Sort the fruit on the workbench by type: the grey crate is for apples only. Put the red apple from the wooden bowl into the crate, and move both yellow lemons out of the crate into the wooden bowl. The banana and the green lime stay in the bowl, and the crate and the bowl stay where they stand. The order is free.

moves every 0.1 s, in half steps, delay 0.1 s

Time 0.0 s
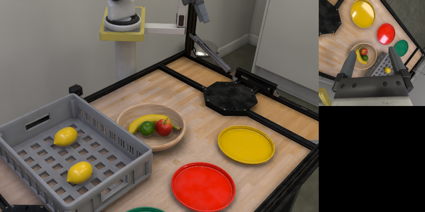C537 R536611500540586468502464407068

hold
R495514493500500498500
R491536486501500496500
R486556479504504493500
R482566476504508491500
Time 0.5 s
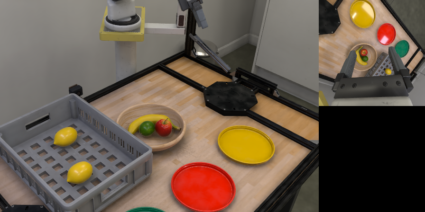C537 R535616498542585468501464407068

R480566478506512489500
R478564479508516489500
R475562483510518492500
R475562485512518492500
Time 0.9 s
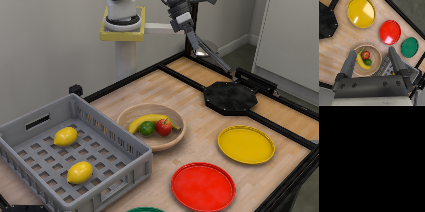C537 R530631493545583468487471405068

R474562489514518493500
R474562489516518493500
R471564490516518491500
R467568493516518489500
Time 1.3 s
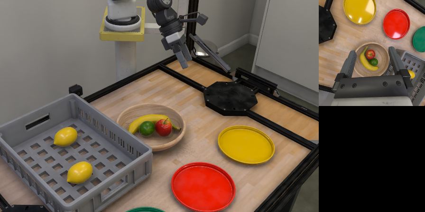C537 R525643491546584471475481405068

R462574494517520487500
R458580496515524485500
R453586499515526485500
R451588500515528489500
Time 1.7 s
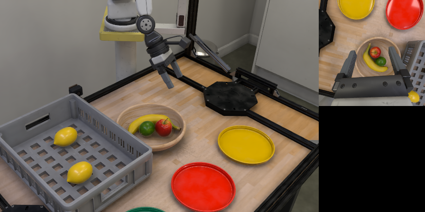C537 R515662490551582474457498410068

R450588504512526492500
R454588507509522494500
R464580507507514497500
R477566504504508499500
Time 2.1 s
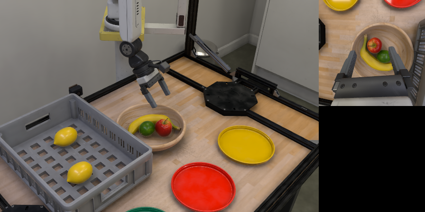C537 R507678491551582472444507417068

R489542502
R496518501
hold
hold
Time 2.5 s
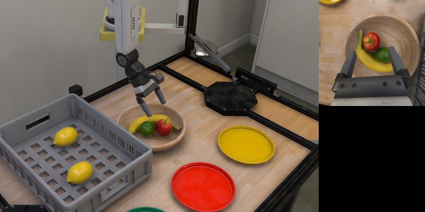C537 R504686491550582472442508419068

R504502501502500502500
R515520499503508505500
R525540497505514505500
R525556497505516505500
R522560494503514505500
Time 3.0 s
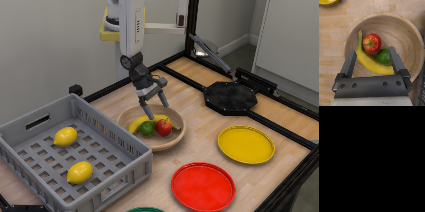C537 R507690491547584471438508422068

R516556493501508504500
R514548493
R509538494
R507528495
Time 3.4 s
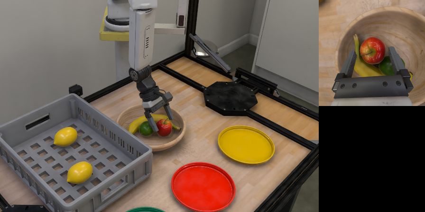C537 R511703489542585470433507426068

R504514499
hold
R500500500
R500500500500502500494
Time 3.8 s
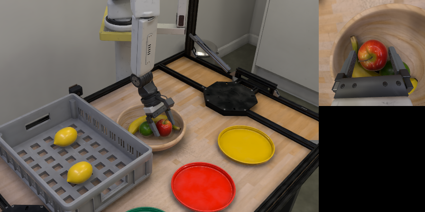C537 R512705489542585470433507426068

hold
R500500500500500500494
hold
R500500500500500500494
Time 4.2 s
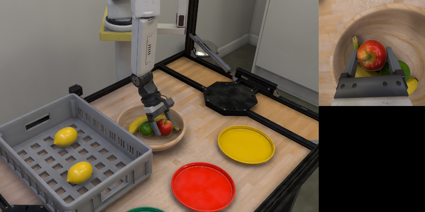C537 R512705489542585470432507427057

hold
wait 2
R504476499500500500494
R507448497
R505422497500502498500
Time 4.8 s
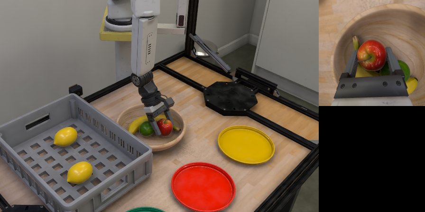C537 R512704489542585470432507427056

R497408493498506498500
R477404483496514497500
R456410475497520495500
R431428466495526493500
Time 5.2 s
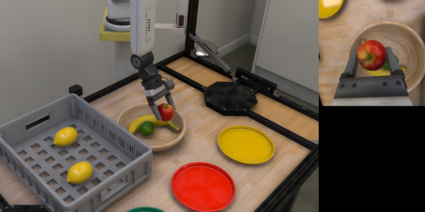C537 R510683486542584465428507431056

R415450456493532495500
R404470452493534495500
R398480451495532497500
R396488451495532497500
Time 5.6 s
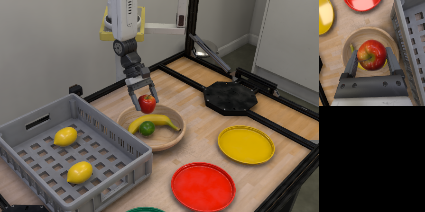C537 R494674479537581455416508447056

R396492451496534499500
R396496451498534500500
R393498452500534500500
R393502452502534500500
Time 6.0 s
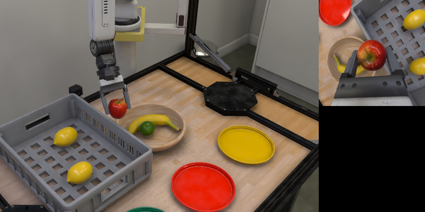C537 R472672468526579445406509468056

R395504452504534503500
R395508454505534503500
R395514456505532503500
R398526457508532502500
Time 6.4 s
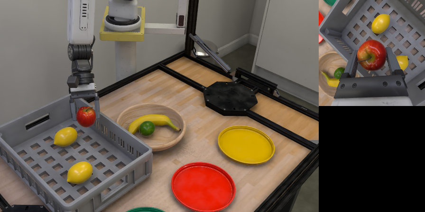C537 R447673457509581442400508495056

R406538459508532500500
R423560466508528502500
R444578474506522501500
R467584483504514501500
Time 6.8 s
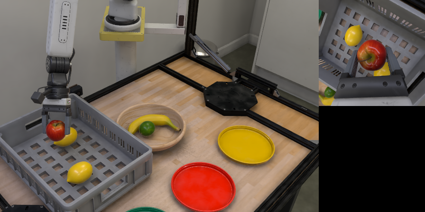C537 R430681449498584446401508515056

R484578491502508500500
R495566495
R499554496
R501542496
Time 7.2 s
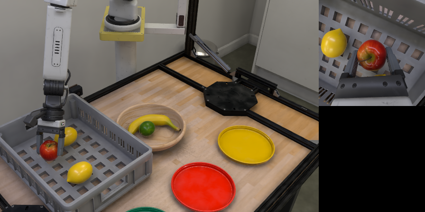C537 R425699447494585448403507522056

R501532496
R502518498
hold
hold
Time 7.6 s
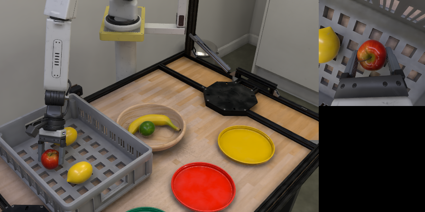C537 R425705446494585448403507522056

hold
R500500500502500500513
hold
hold
hold
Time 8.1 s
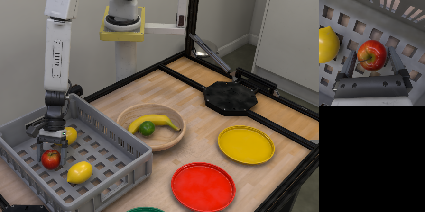C537 R425705446494585448403507522068

hold
hold
R498474502500500498500
R497448504501498496500
R501440504505500495500
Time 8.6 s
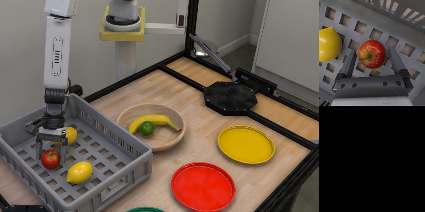C537 R425701446495585448403507522068

R509450504509504494500
R516464501509506496500
R520476502511508496500
R522486500511510498500
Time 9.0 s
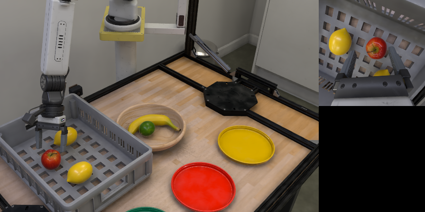C537 R428691447497589455404510526068

R521492498508512502500
R520496500508510502500
R521494498507512504500
R521494496507516507500
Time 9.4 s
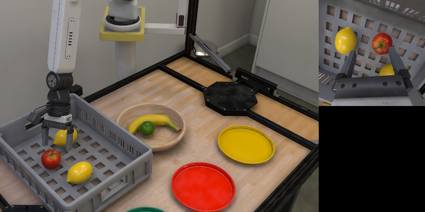C537 R431690447492591459406507533068

R523494496504516511500
R523494496502516513500
R521494498497516514500
R521494496491516513500
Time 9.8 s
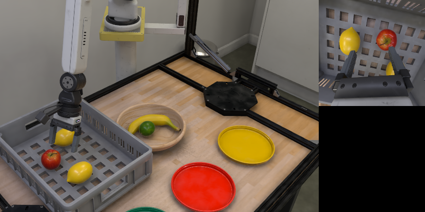C537 R436689446481591464410498544068

R524492493489516512500
R529490489484518511500
R537488489479520512500
R547484489475522511500
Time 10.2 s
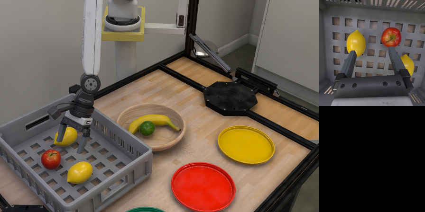C537 R442687445468585458417496555068

R553484488474522509500
R552496486480520508500
R544512482491518506500
R527512487
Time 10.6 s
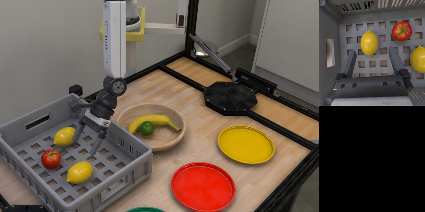C537 R453685441454575452427500569068

hold
hold
R500500500500500500500
R498502500
R493520495
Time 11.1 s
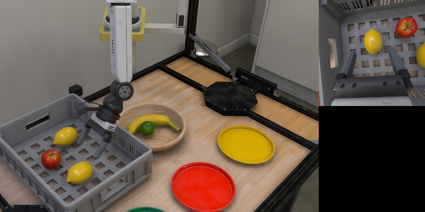C537 R455686441453575452428500570068

R484542487
R479556482
R480558480
R481552482
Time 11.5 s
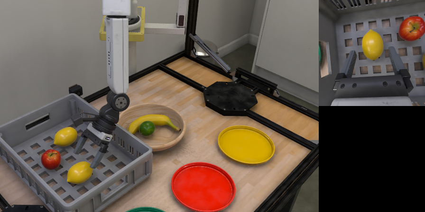C537 R451695438453575453428499570068

R485544485
R488534487
R491526492
R495514495
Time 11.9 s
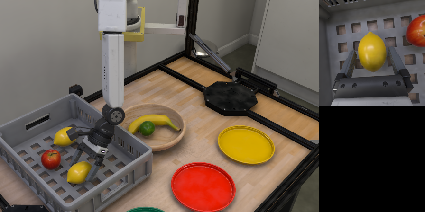C537 R448704434453575452428499570068

hold
hold
R500500500500502500494
hold
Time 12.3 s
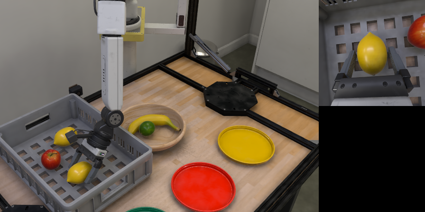C537 R448705434453575452428500570068

hold
R500500500500500500494
hold
R500500500500500500494
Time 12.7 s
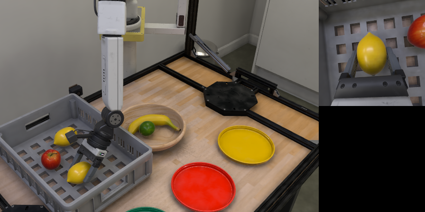C537 R448705434453575453429500570057

hold
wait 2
R500500500500498500494
hold
R500500500500500500504
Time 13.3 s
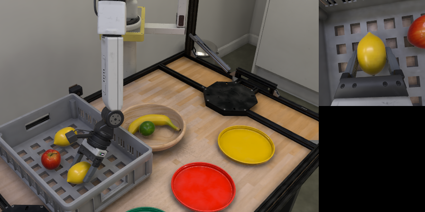C537 R448705434453574453428499570054

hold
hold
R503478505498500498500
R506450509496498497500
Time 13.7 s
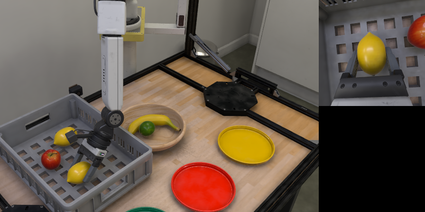C537 R448705434453574453428499570053

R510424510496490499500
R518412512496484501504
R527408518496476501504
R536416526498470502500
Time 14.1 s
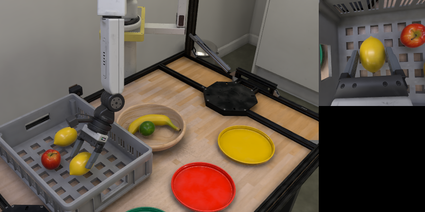C537 R450691436457574448424502565057

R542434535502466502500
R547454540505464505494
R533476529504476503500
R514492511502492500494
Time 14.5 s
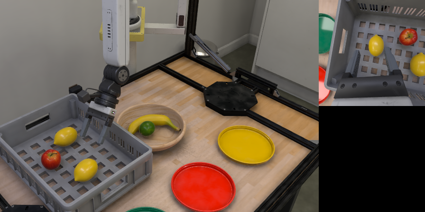C537 R460675444470573439410499543045

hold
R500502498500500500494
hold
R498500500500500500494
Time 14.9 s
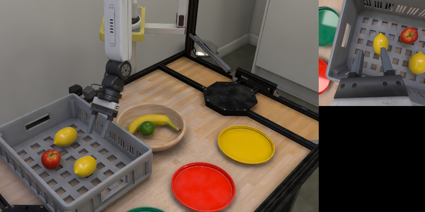C537 R461675445471573439409499542034

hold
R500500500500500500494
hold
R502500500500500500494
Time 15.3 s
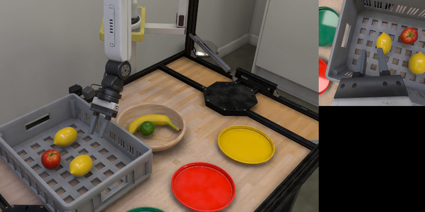C537 R461675445471573439409499542022

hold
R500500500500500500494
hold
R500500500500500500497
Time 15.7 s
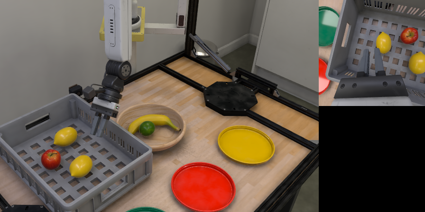C537 R461675445471573438409499542010

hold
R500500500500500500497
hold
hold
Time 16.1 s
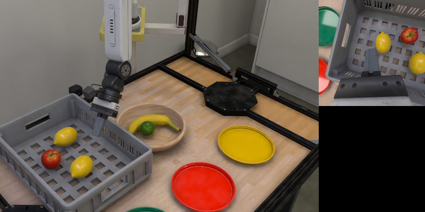C537 R461675445471573439409499542000

R484520511503500505540
R467540522507500507540
R464550517509500508540
R472548507509500508540
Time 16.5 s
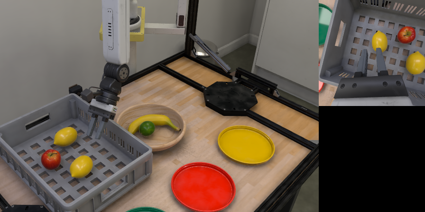C537 R457679447469574440409496541028

R484530501
R494512499
hold
hold
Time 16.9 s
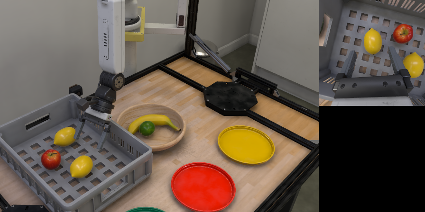C537 R453686447467575443409491541068

R493522493
R487544483
R484556478502502500500
R484556476
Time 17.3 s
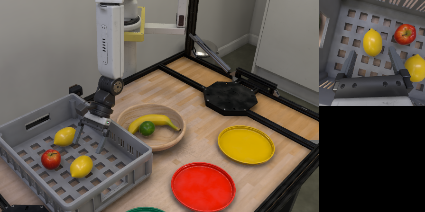C537 R452690446467575443409491541068

R486552479500500500500
R487544483
R490534488
R494524491
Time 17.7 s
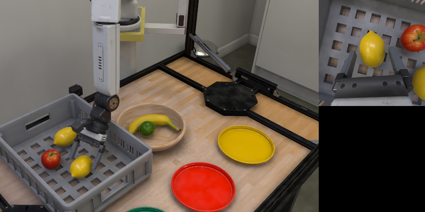C537 R449701441466575444410491542068

R497512495
R498504498
hold
R500500500500500500494
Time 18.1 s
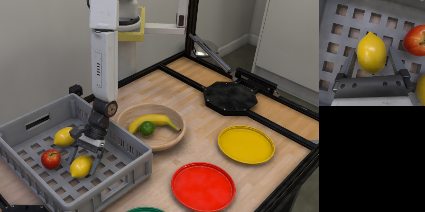C537 R448705440466575444410491542068

hold
R500500500500500500494
hold
R500500500500500500494
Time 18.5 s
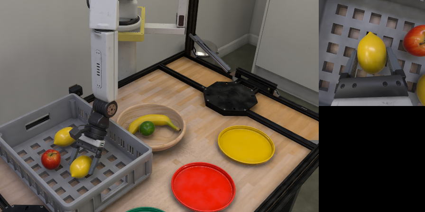C537 R448705440466575444410491542057

hold
hold
hold
R505476503500500500494
R509448508
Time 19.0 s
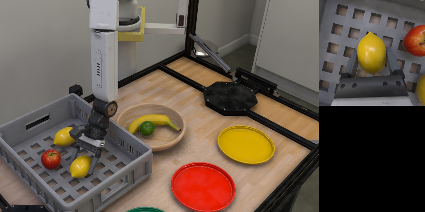C537 R448705440466575444410491542055

R513422509500496500500
R518408514500490500504
R531404520502480500500
R541412529502470500500
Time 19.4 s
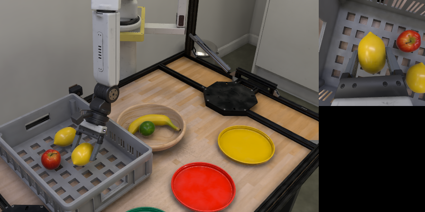C537 R451690442468575443408491538054

R553432539504464501500
R564452548504464501500
R573470551504464501500
R577482554502462500500
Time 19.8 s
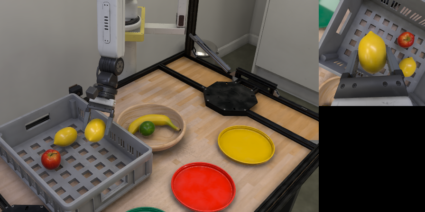C537 R462675450482577438402490515054

R578490557502462502500
R578494557502462502500
R578496557504462501500
R576498556504462501500
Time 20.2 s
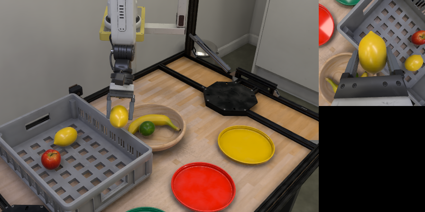C537 R478672462499578437402488488054

R576502558502462500500
R578504558502462502500
R578508558502462502500
R576514558502462502500
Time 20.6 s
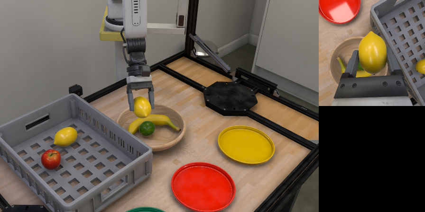C537 R497673476517579441410487457054

R572526557502462502500
R569540553502462502500
R556562544504466503500
R542580533502470500500
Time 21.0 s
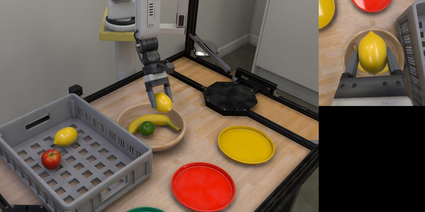C537 R512680488531580449426486434054

R525584519500480500500
R511578508500488500500
R502566500
R500554498
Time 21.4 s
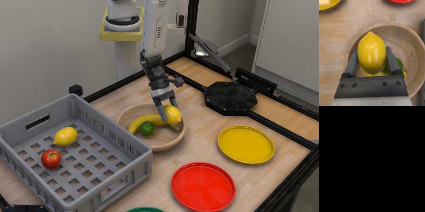C537 R516695491537581453435486425054

R498542498
R498532498
R500518498
R502510502502498502500
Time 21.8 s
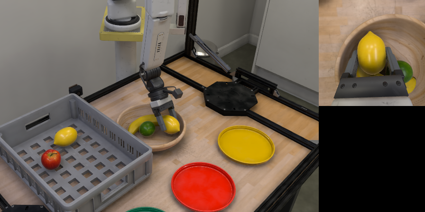C537 R516704490537580453435486425054

hold
hold
hold
R500500500500500500500
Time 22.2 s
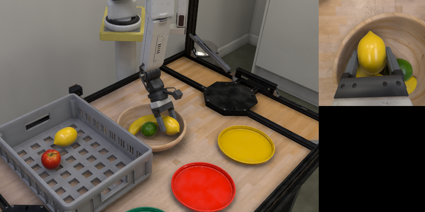C537 R516704490537580453435486425054

hold
hold
hold
hold
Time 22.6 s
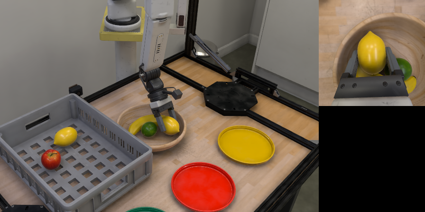C537 R516704490537580453435486425054

R500500500500500500500
hold
hold
hold
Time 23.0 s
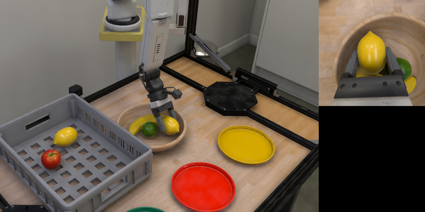C537 R516704490537580453435486425054

R500500500
hold
hold
hold
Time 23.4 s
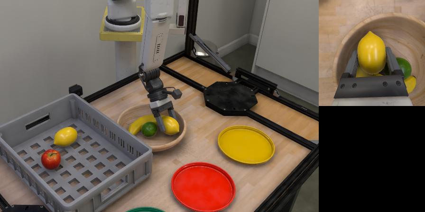C537 R516704490537580453435486425054

R500500500500500500510
R500500500500500500509
hold
hold
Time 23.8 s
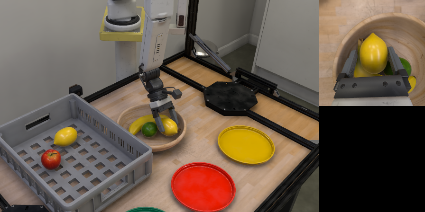C537 R516704490537580453435486425063

hold
hold
R503476505502498502500
R505450505504500503505
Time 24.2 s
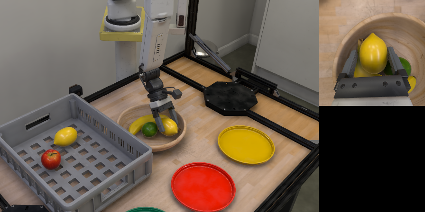C537 R516704490537580453435486425063

R487432493502508500500
R463428480500516500500
R447442471498526500500
R440464465498534500500
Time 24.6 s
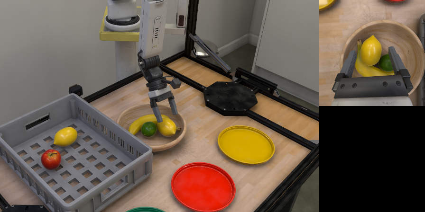C537 R511689488533581451430486430068

R437480467498538500500
R438484471500540502500
R442484474500540502500
R442484476498538502500
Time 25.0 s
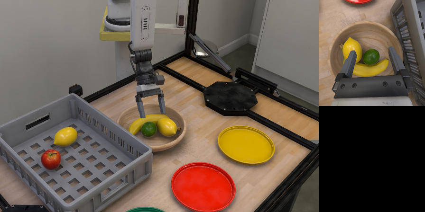C537 R500685482520580444415486449068

R441484480498538502500
R440484484500540502500
R440484486500540500500
R440484486500538500500
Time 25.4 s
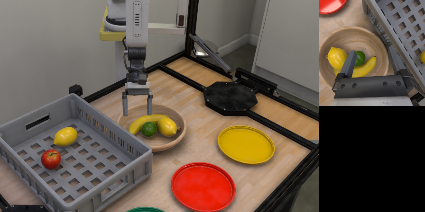C537 R485681478500580440403484479068

R439484488502538502500
R439484490502538502500
R439484490502538500500
R438486492502540500500
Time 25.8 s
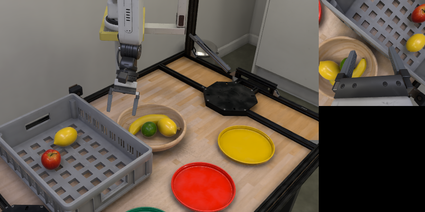C537 R472678475483580443401484506068

R438486496502540500500
R437488498502538500500
R437490500502538500500
R438492502502538500500
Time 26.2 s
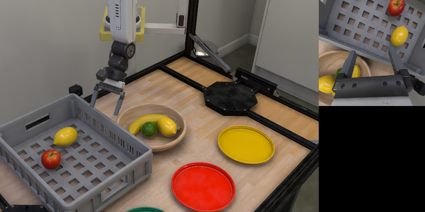C537 R461675474470581450406484531068

R438496504502540498500
R436502503504538499500
R434518505504536499500
R435536507502532498500
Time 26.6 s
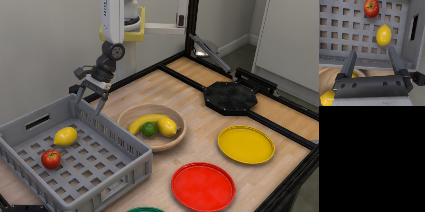C537 R447675474458582462418484556068

R452548507500522498500
R471550502500512500500
R488534500
hold
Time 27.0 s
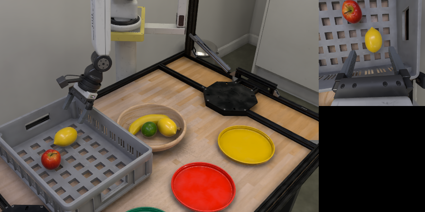C537 R437684475453583471429484568068

R500502500500500500500
hold
R500504500
R492522498
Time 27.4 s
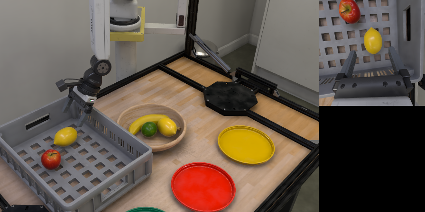C537 R436685475453583471429484569068

R483544494
R477556493
R479558494498500500500
R483554494
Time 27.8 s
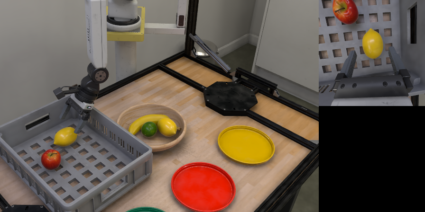C537 R433695474453583471429484569068

R487546495
R489534496
R491526496
R494514499
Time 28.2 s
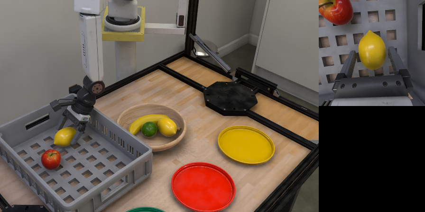C537 R430703473453583470429485569068

R498504500
hold
R502500500500500500494
hold
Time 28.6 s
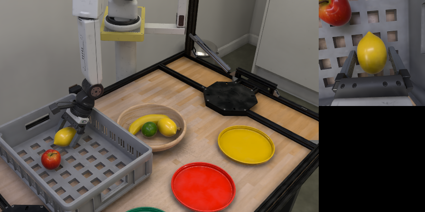C537 R430705473453583470429485569068

R500500500
R500500500500500500494
hold
R500500500500500500494
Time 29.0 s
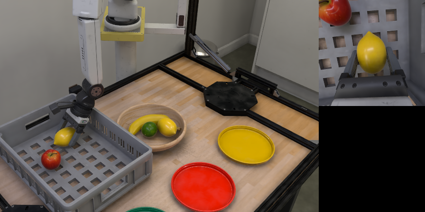C537 R430705473453583470429485569057

hold
hold
hold
R500500500500500498494
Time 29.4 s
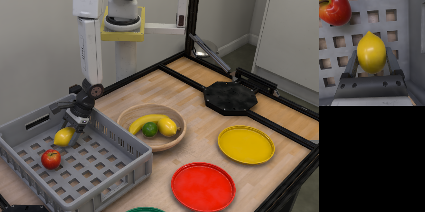C537 R430705473453583470429485569055

hold
hold
R504476501
R510448500
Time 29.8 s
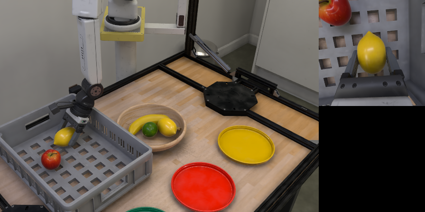C537 R430703473454584471429485569054

R517420497500498502504
R525406499500496502500
R536400501497490504500
R553406502495486505500
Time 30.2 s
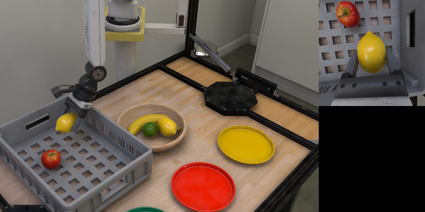C537 R435684473454583468427485567054

R577426503493482505500
R595448505493480503500
R607468505496480501500
R611482506496480499500
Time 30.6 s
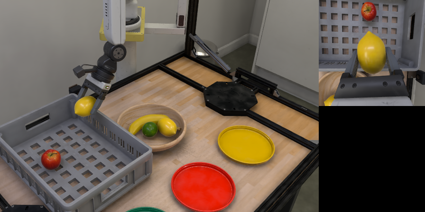C537 R454672474457580458419485556053

R615492507498480498500
R615496507498480498500
R615502507501480496500
R615508507503480495500
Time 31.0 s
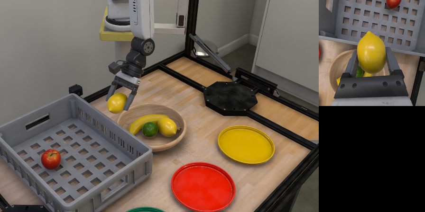C537 R476671476463580452412487546053

R613520508505480493500
R607534507505480493500
R587560505505482493500
R563580500505486495500
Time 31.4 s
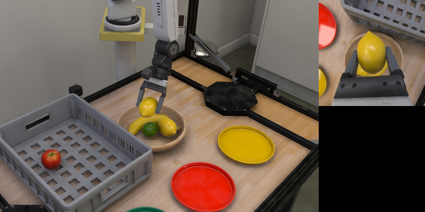C537 R501679477475583450405490531053

R535588497505490495500
R515582495505494497500
R502568492
R498554491
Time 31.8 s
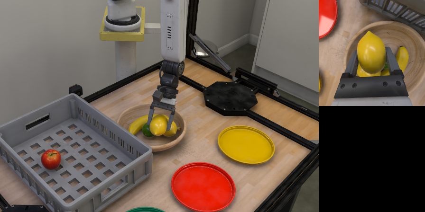C537 R505695477479585452404491526053

R496542491
R495530493
R497516495
R498506500
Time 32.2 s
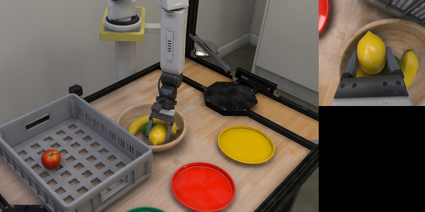C537 R505703475479585452404491526053

hold
hold
hold
R500502500500500500510
hold
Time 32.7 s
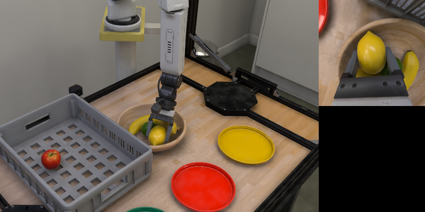C537 R505703475479585452404491526053

hold
hold
R501484504
R505460513
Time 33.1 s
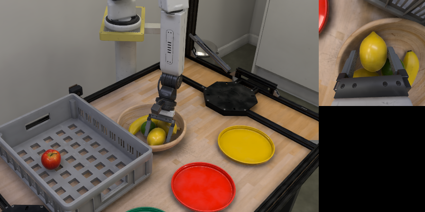C537 R505703475479585452404491526063

R508434522500498500505
R507412528
R502402531500500500500
R498402532
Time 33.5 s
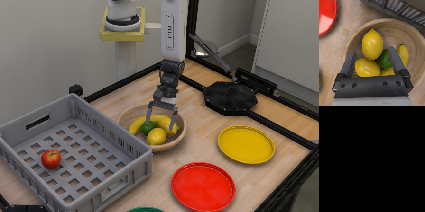C537 R506690479480585452404491525068

R494412529
R493428523
R495454515
R496480507
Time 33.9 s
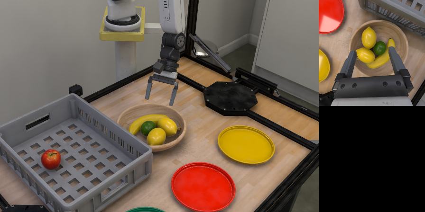C537 R505670485480585452404492525068

R500496502
hold
hold
hold
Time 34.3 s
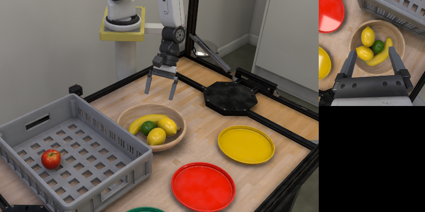C537 R505669486480585452404491525068

hold
hold
hold
hold
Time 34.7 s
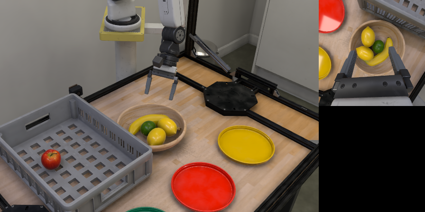C537 R505669486480585452404491525068

hold
hold
hold
hold
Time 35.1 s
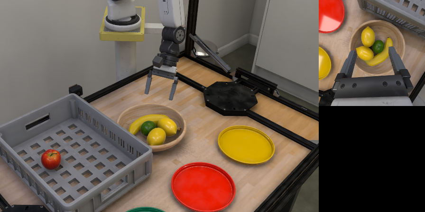C537 R505669486480585452404491525068

done
